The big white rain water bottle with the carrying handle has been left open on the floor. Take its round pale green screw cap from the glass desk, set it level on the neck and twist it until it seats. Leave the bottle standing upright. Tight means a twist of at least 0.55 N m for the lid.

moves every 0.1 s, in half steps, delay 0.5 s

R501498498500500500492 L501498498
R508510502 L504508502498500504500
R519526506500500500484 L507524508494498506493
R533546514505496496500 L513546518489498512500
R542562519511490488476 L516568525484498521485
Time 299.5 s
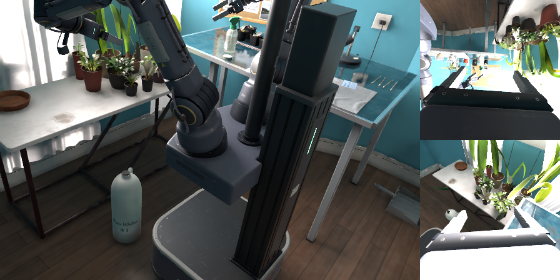C533 R510590635420560509501487599110e581528560 L423594530545548576415496553110e459534450

R542566519522478476500 L519588531475496529500
R536556513536462460492 L522604535465496538477
R533548511540450451500 L524616536456496547500
R529540509537446450494 L520614534451496551470
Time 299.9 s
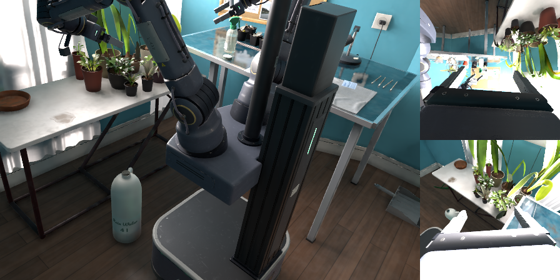C533 R514596636421561508500486599099e580528563 L424599532541553574415494552110e459534451

R529538509534444450500 L520612534448496553500
R525534509529442452500 L517604532448498553500e526500626
R526534510522440452500 L516600529444500552493e544512657
R527536508516438454500 L515596527444498549500e576532686
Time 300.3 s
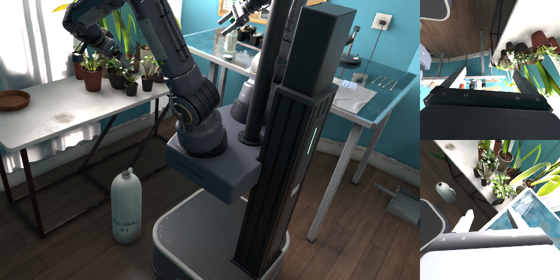C533 R522608640437577506469468590078e578530568 L428621539523578558417484553095e460533457

R526536510512438457500 L517592528442498548492e609558701
R525534509506444460500 L517590528439498549500e615590693
R520532509502456467500 L515588527439498544492e601622669
R516528509501468478500 L517592528438496541500e587652648
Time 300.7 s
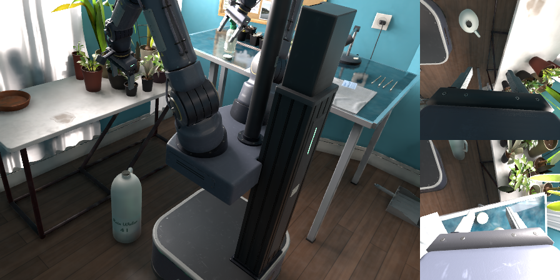C533 R527616642466594503424471559072e574531573 L432645546489597523424476561073e465533483

R511520506500482488500 L520590529441496536494
R506510501500492496500 L526592532446496532500
L527588531453496527500
L524580527461496522500
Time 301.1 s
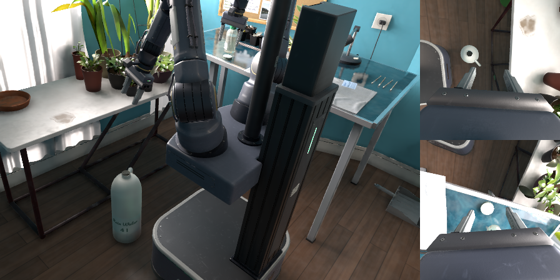C533 R532624645494600500402494521072e568534580 L436665553456588481431481570057e487551523

L521570525471496516500
L515550518481498510500
L510532510488500505500
L504514505
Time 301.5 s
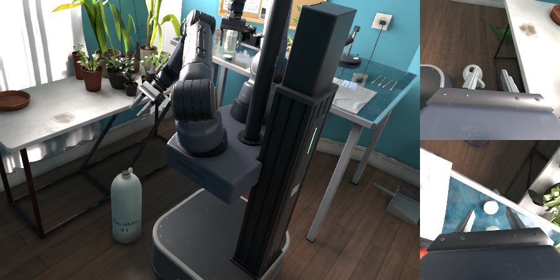C533 R534627646500600500401500512072e566535582 L441684560439561449432493573051e498589543

hold
L500498500
hold
hold
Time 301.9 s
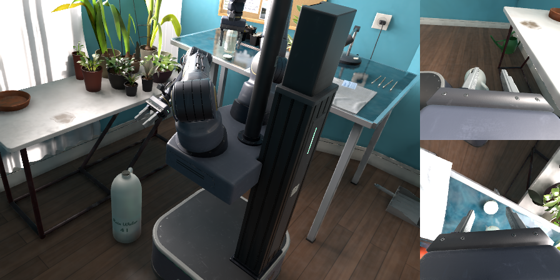C533 R534627646500600500401500512072e566535582 L445696564436546439431500572051e498616545

hold
R500496496
L499496497
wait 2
R498500499
R499518506
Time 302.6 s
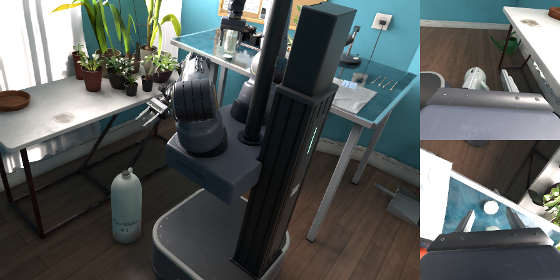C533 R534627646500600500401500513072e566535582 L445696565435545439431500573051e498617545

R501536514500500500496
R501552514 L501500498
R501556510500500500488
R501546503
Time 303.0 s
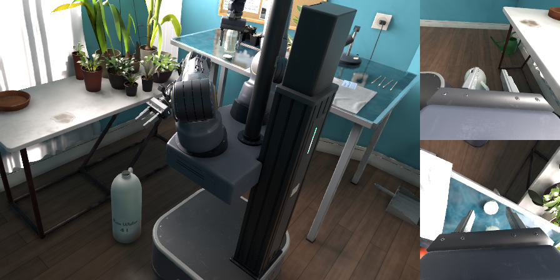C533 R534627646500600500401500513072e566535582 L444696565435546439431500573051e498616545

R500532500
R501516498
hold
hold
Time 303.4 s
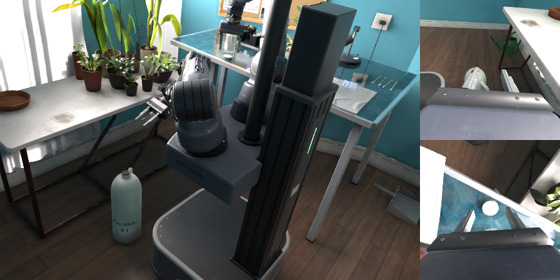C533 R534636649500600500401500513072e563539588 L445696565435546439431500573051e498616545

R499496497500500500460
R499498497500500500460
R499498497502500501460
hold
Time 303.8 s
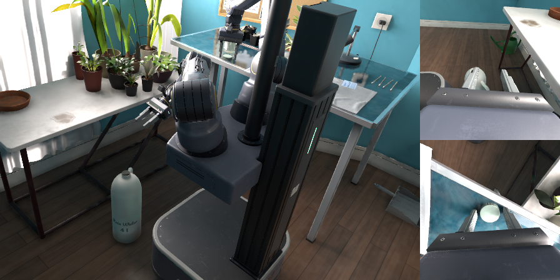C533 R534642649500600499401500512060e562540590 L445696565435546439431500573051e498616545

R501496498501500498460
R501498498501500498460
R501498498500500500490
R501498498500500500490
R499498497500500500490
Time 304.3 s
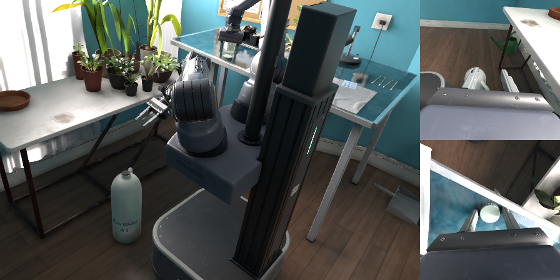C533 R534642649499600500401499512044e562540590 L445696565435545439431500573051e498616545

R499498497
hold
hold
hold
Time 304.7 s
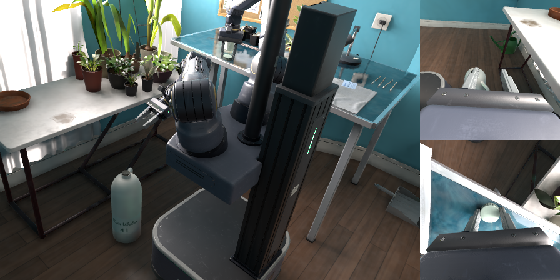C533 R534642649500600500401500512044e562540590 L445696565435545439431500573051e498616545

R497480494
R492462486
R473448467500494500500
R453448444500484500500
R437450424500464500500
R426454411500446500500
R420460406500432500500
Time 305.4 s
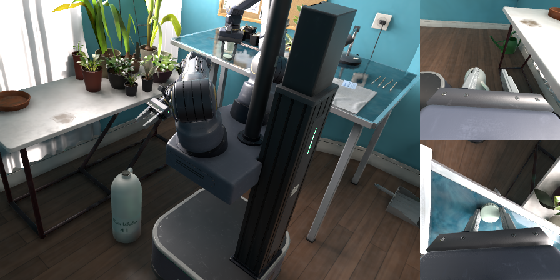C533 R533640649500600500401500513044e563539588 L445696565435545439431500573051e498616545

R419464403500422500500
R421468407498418499500
R422472409498414499500
R424474410500410500500
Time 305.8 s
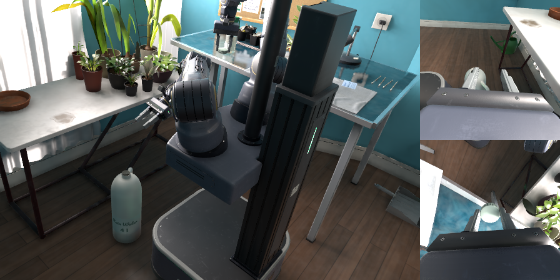C533 R523629636500600500400500494044e565533579 L445696565436545439431500573051e498616545

R426476411499410502500
R426476411499408502500
R428476415500406500500
R430478416500404500500
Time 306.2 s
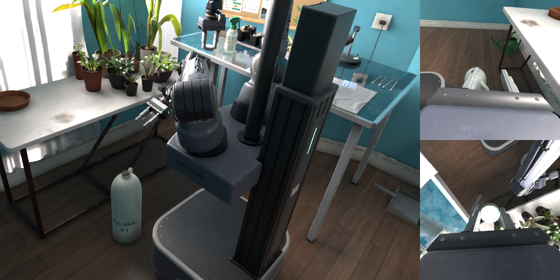C533 R505622616500600500420500440043e564531576 L445696565435545439431500573051e498616545

R431482419500408500500
R432490417500408500500
R430494411500404500500
R434504412500404500500e437524515
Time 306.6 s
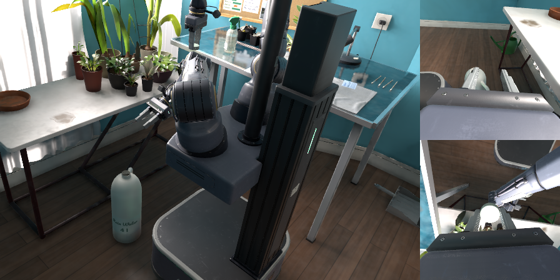C533 R489617598500600500477500403043e558532576 L445696565435545439431500573051e498616545

R436512413499406502500
R437524411497406501500
R440532410500406500500
R443546409500406500500
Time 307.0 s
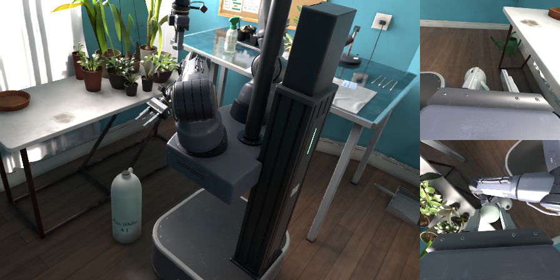C533 R474614580500600500546500411043e547534578 L445696565435545439431500573051e498616545

R447556409499410502500
R454570413499414502500
R459578416499416502500
R464586423499424502500
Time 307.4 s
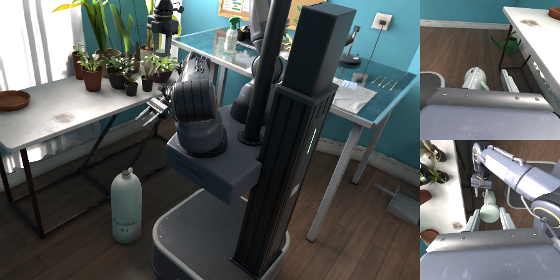C533 R460618561501600500592499461043e531541579 L445696565435546439431500573051e498616545

R471590429499432502500
R478582440499444502500
R485568453502460501500
R490550465502474501500
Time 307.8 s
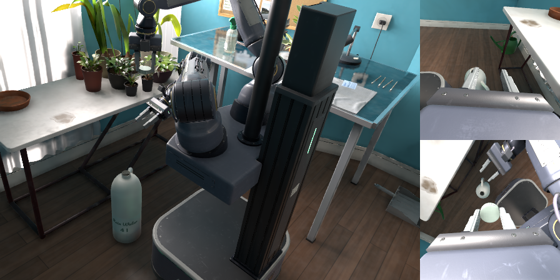C533 R449632543501600500596499527043e513551577 L445696565435546439431500573051e498616545

R494534478500484500500
R497514489499492502500
R500504496
hold
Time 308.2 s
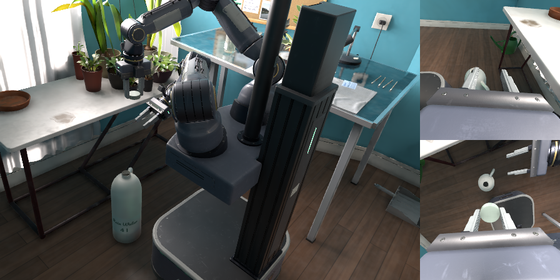C533 R443649529501600500573500568043e500562572 L444696564436546439431500573051e498616545

hold
hold
hold
hold
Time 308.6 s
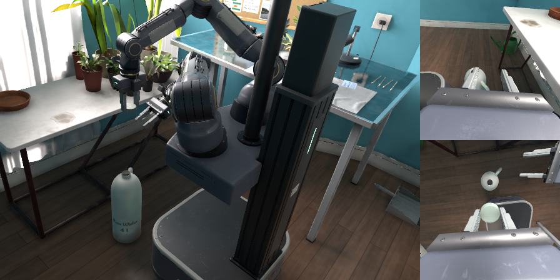C533 R442656524500600500566500575044e497565570 L444696564436546439431500573051e498616545

R502500501
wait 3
R501500498 L501500498
R501506498e497514505 L501506498e496510500
R501516498e497524505 L501516498e496520500
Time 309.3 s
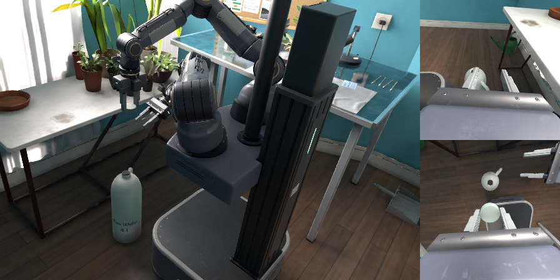C533 R442656525500600500566500575044e497565570 L444696564436546439431500573051e498616545

R500526500e499532502 L499526497e498530499
R501532498e500536500 L500532500e500536500
R501540498e498542499 L500540500e498544499
R501546498e496544498 L501546498e496552498
R501546498e497544501 L501546498e496550498
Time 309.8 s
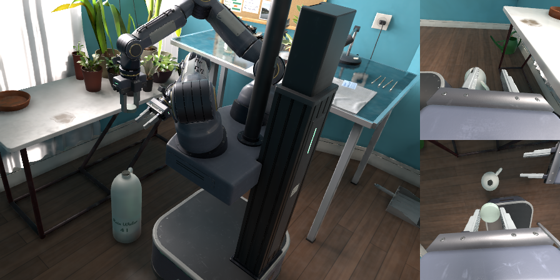C533 R442658525500600500566500575044e497567571 L445698564436546439431500573051e498618545

R501542498e498542499 L500540500e498544499
R501538498e500542500 L500538500e500542500
R501542498e500544500 L501542498e500546500
R500540500e500544500 L501540498e500542500
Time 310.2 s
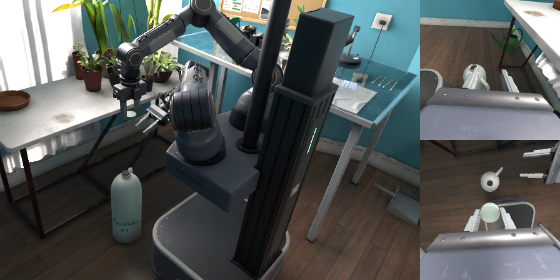C533 R442667525500600500566500575044e496576571 L444707564436545439431500573051e498627544

R501544498e499546502 L501542498e498546499
R501540498e499542502 L500538500e498544499
R501540498e500542500 L500540500e498544499
R500540500e500542500 L501540498e498544499
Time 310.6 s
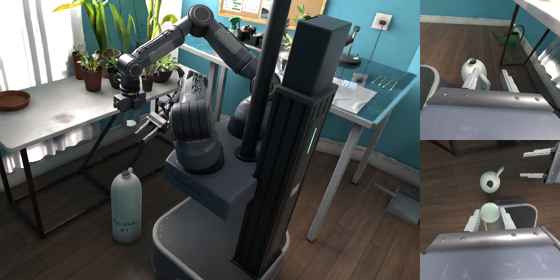C533 R442676525500600500566500575044e496585571 L444716564436545439431500573051e498637544

R500536500e500540500 L501536498e500540500
R501534498e500538500 L501534498e500538500
R501536498e500540500 L500536500e498538499
R501540498e500544500 L500540500e498544499
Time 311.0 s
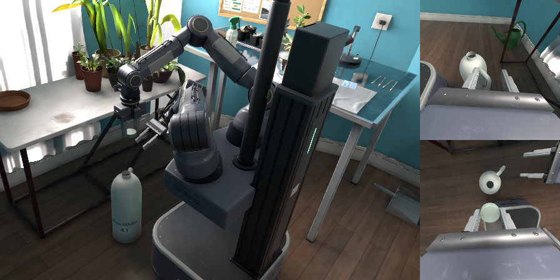C533 R442685525500600500566500575044e496594571 L444725564436546439431500573051e497646544

R500542500e500544500 L500542500e498546499
R501542498e500544500 L501542498e498546499
R501542498e500544500 L501542498e498546499
R501542498e499544502 L501540498e500544500
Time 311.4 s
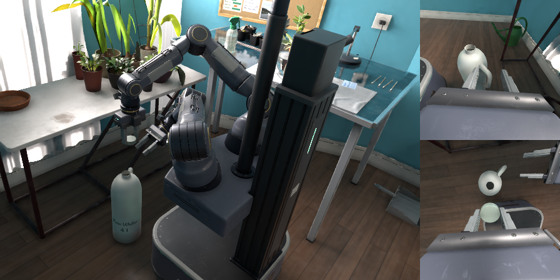C533 R442693525500600500566500575043e496602571 L444734564435546439431500573051e498654544

R500536500e500540500 L501536498e500540500
R502538501e500540500 L500538500e498540499
R500540500e500542500 L500540500e498544499
R501542498e500544500 L501540498e498544499
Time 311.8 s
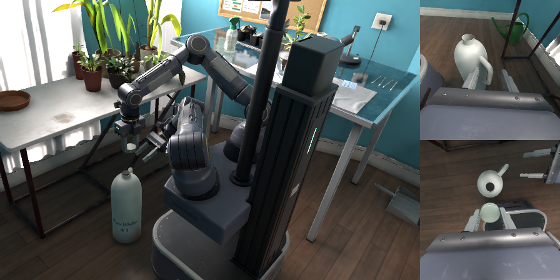C533 R442703525500600500566500575043e496612571 L444743564436545439431500573051e497664544

R501538498e500542500 L501538498e500540500
R501540498e500544500 L500540500e500544500
R500538500e500542500 L500536500e500542500
R500532500e502538501 L500530500e500534500
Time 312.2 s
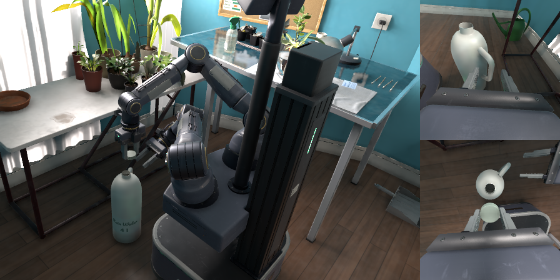C533 R442712525500600500566500575043e496620571 L444752564436546439431500573051e497672544

R500522500e504532502 L500522500e502526501
R501512498e502520501 L500514500
R501504498
hold
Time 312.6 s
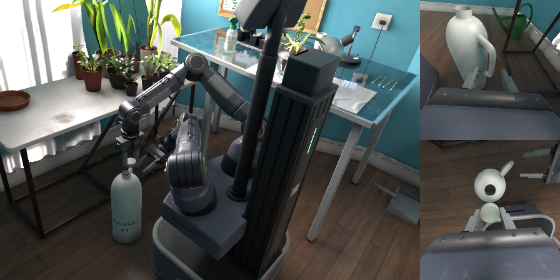C533 R442720525500600500566500575043e496629571 L444760564436545439431500573051e498681544

hold
hold
hold
L491508491
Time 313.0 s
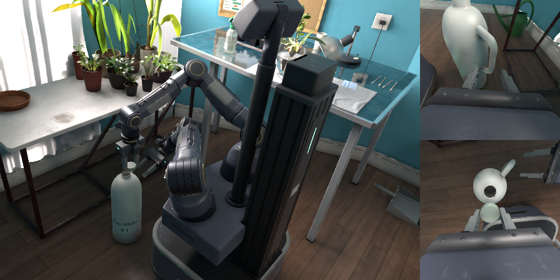C533 R442723525500600500566500575043e497633571 L444764564435546439431500573051e498684545

L478518481500502500493
L465526472
L460528469502502501487
L464524469
L472518476500502500494
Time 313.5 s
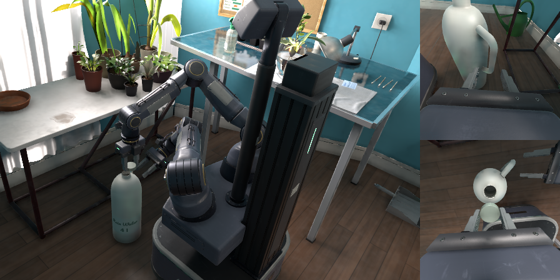C533 R442724525500600500566500575043e497633571 L444764564435546439431500573051e498684545

L478514481
L482512483
L491506488
hold
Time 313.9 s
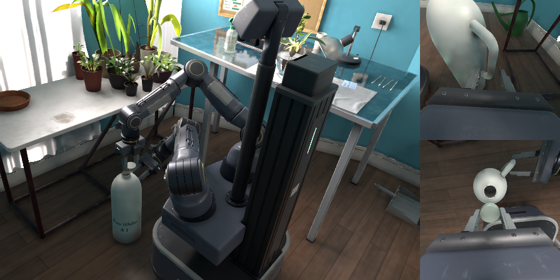C533 R442724525500600500566500575043e497633571 L436770558435546440432500573038e495685544

hold
L500498500500500500464
hold
hold
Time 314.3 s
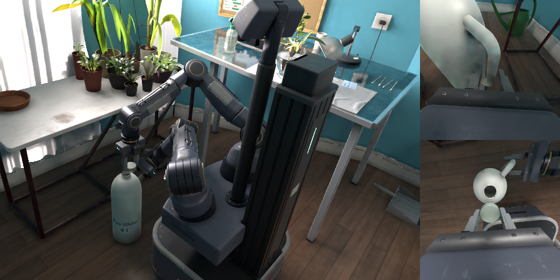C533 R442724525500600500566500575043e497633571 L432773554434545440433500574037e493686544

hold
hold
hold
hold
hold
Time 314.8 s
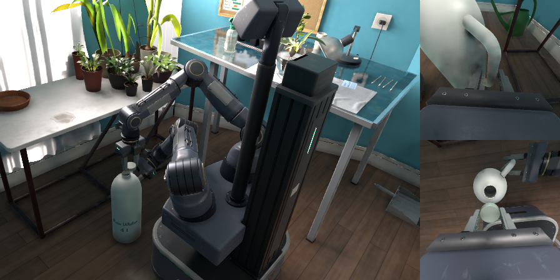C533 R442724525500600500566500575043e497633571 L432773554434545440433500574023e493686544

R489512512
R477528526
R475546529
R478554524
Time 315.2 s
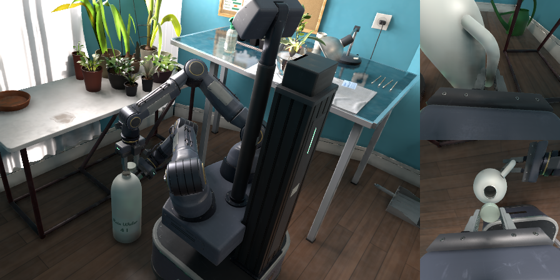C533 R442724525500600500566500575043e497633571 L432773554434545440433501574018e493686544

R486548513
R495534504
R500526500
R500522500500506500500
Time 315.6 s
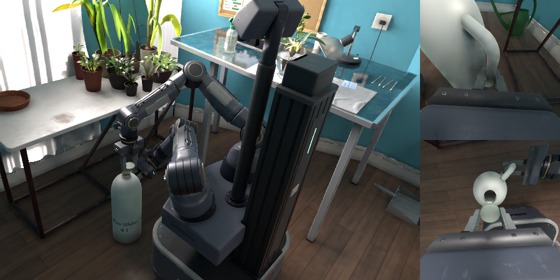C533 R439728528500600500566500575043e495638572 L432773554434545440433501574018e493686544

R500512500500532500500
R501508498500564500500
R503508499500588500500
R503508499499604502500
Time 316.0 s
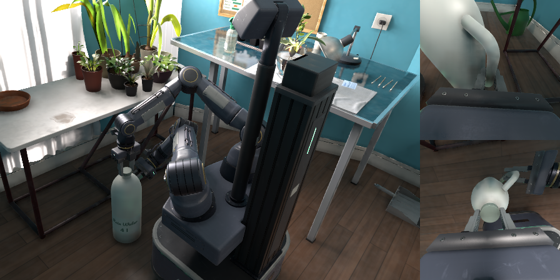C533 R436737531500600500566500575043e492643572 L432773554434545440433501574018e493686544

R501508498499608502500e499488481
R502508496500610500500
R501508498500610500500
R501508498500610500500
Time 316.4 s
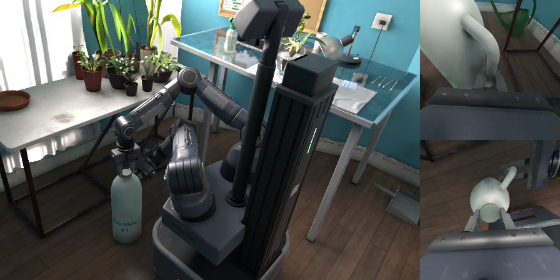C533 R436738531500600500586499551043e492641569 L432773554434546440433501574018e493686544

R503508499500610500500
R503508499500612500500
R501508498500612500500
R501506498500610500500
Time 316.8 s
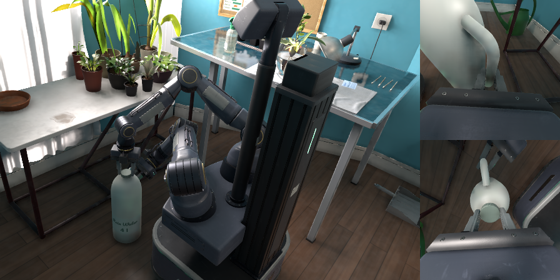C533 R436739531500600500597500476043e492637564 L432773554434546440433501574018e493686544

R501506498500610500500
R501506498500610500500e499490468
R501506498500608500500
R503506499500610500500
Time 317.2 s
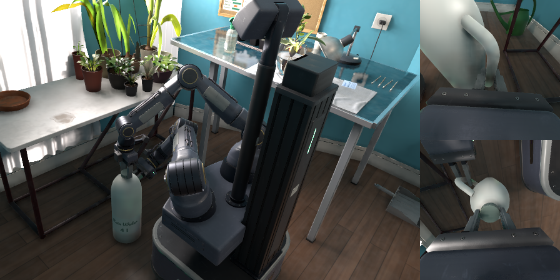C533 R436739531500600500550499413043e492633558 L432773554434545440433501574018e493686544

R503506499500608500500
R501506498500610500500
R501506498501610498500
R503504499500610500500
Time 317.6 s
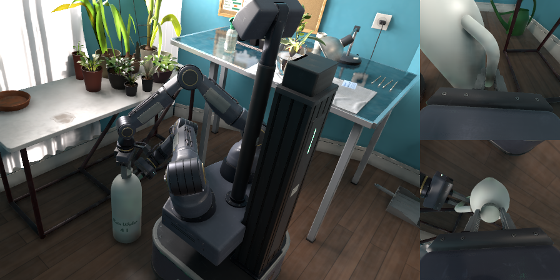C533 R436739531500600500472500404043e493630550 L432773554434546440433501574018e493686544

R503504499500610500500
R503504499500608500500
R503504499500600500500e498504470
R503504499498588499500
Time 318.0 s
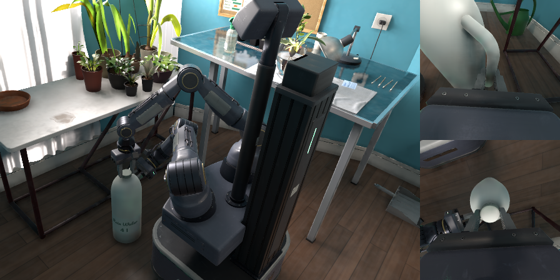C533 R436739531500600500412500453043e493628541 L432773554434545440433501574018e493686544

R503504499498574499500
R503504499500560500500
R503504499501538498500
hold
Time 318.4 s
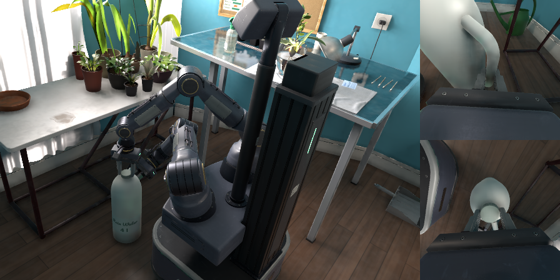C533 R436739531499600500404499529043e494627533 L432773554434545440433501574018e493686544

R504502500500510500500
hold
hold
R505502498501508498523 L496498500502498501518
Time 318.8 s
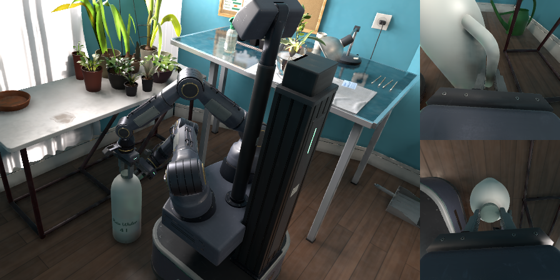C533 R436739531499600500427499568043e494627529 L433773554434545440433501574018e493686544

hold
hold
hold
hold
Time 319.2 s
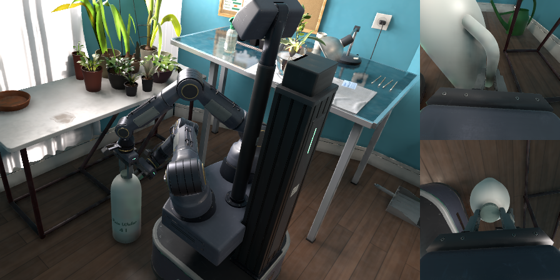C533 R436739531499600500428499570043e494627529 L433773554434545440433501574018e494686544

hold
R500496500 L504498502
R500482500 L510492510
R504462500 L522484519
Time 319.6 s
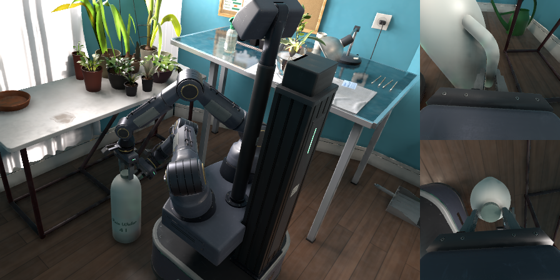C533 R436740531500600500430500571066e494628529 L432773554434545440433501574035e493686544

R516440500 L535474528
R529424502 L540466531
R540422502 L530464521
R549432502 L514470503
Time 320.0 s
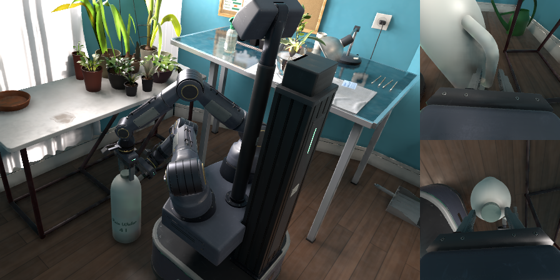C533 R436739531500600500431500572066e494627529 L433772554434545440432500574036e493686544

R543450501 L505482498
R531466501
R518482501
hold
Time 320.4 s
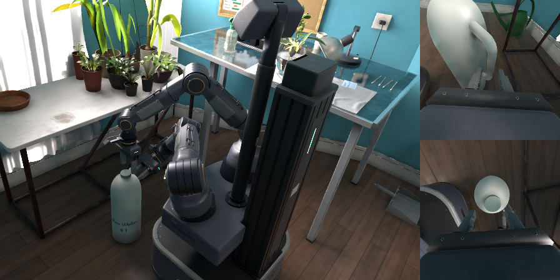C533 R441726531500600500431499572066e503616529 L440767561434546440433500574036e497683545

hold
hold
L518488510500500500507
L537478520500500500524
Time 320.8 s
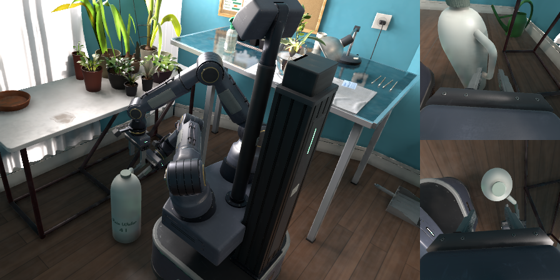C533 R449716531500600500431500572066e511609530 L441764561434546440433500574036e498681545

L545472527
L539476524
L523486513
L509494505
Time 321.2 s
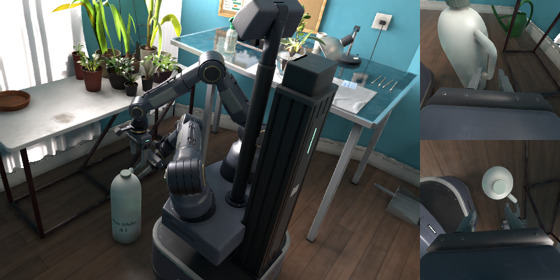C533 R449716531500600500431500572066e511609530 L441764561434545440432500574036e499680545

hold
hold
hold
hold
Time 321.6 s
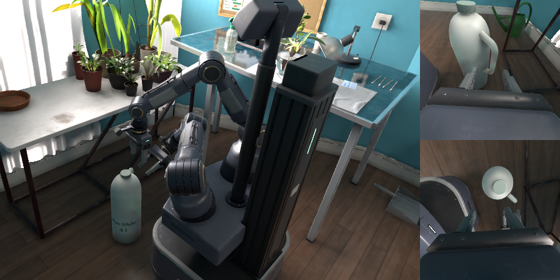C533 R449716531500600500431500572066e511609530 L449759566434546440433500574060e503679545

hold
hold
hold
hold
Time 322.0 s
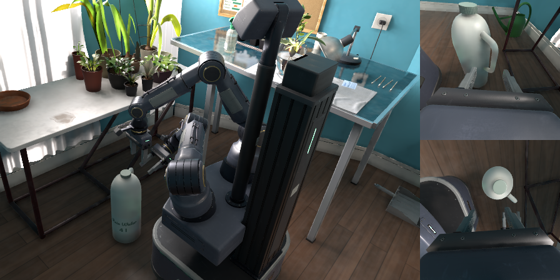C533 R449716531500600500431500572066e511609530 L450758566434545440433500574060e502679545

hold
hold
hold
hold
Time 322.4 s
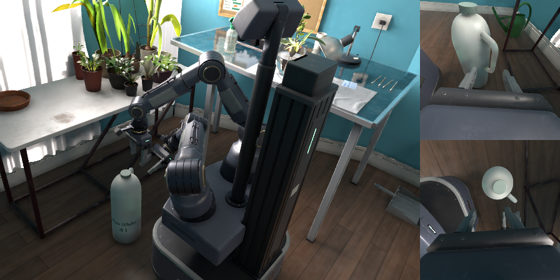C533 R449716531500600500431500572066e511609530 L450759566434545440433500574060e502679545

done
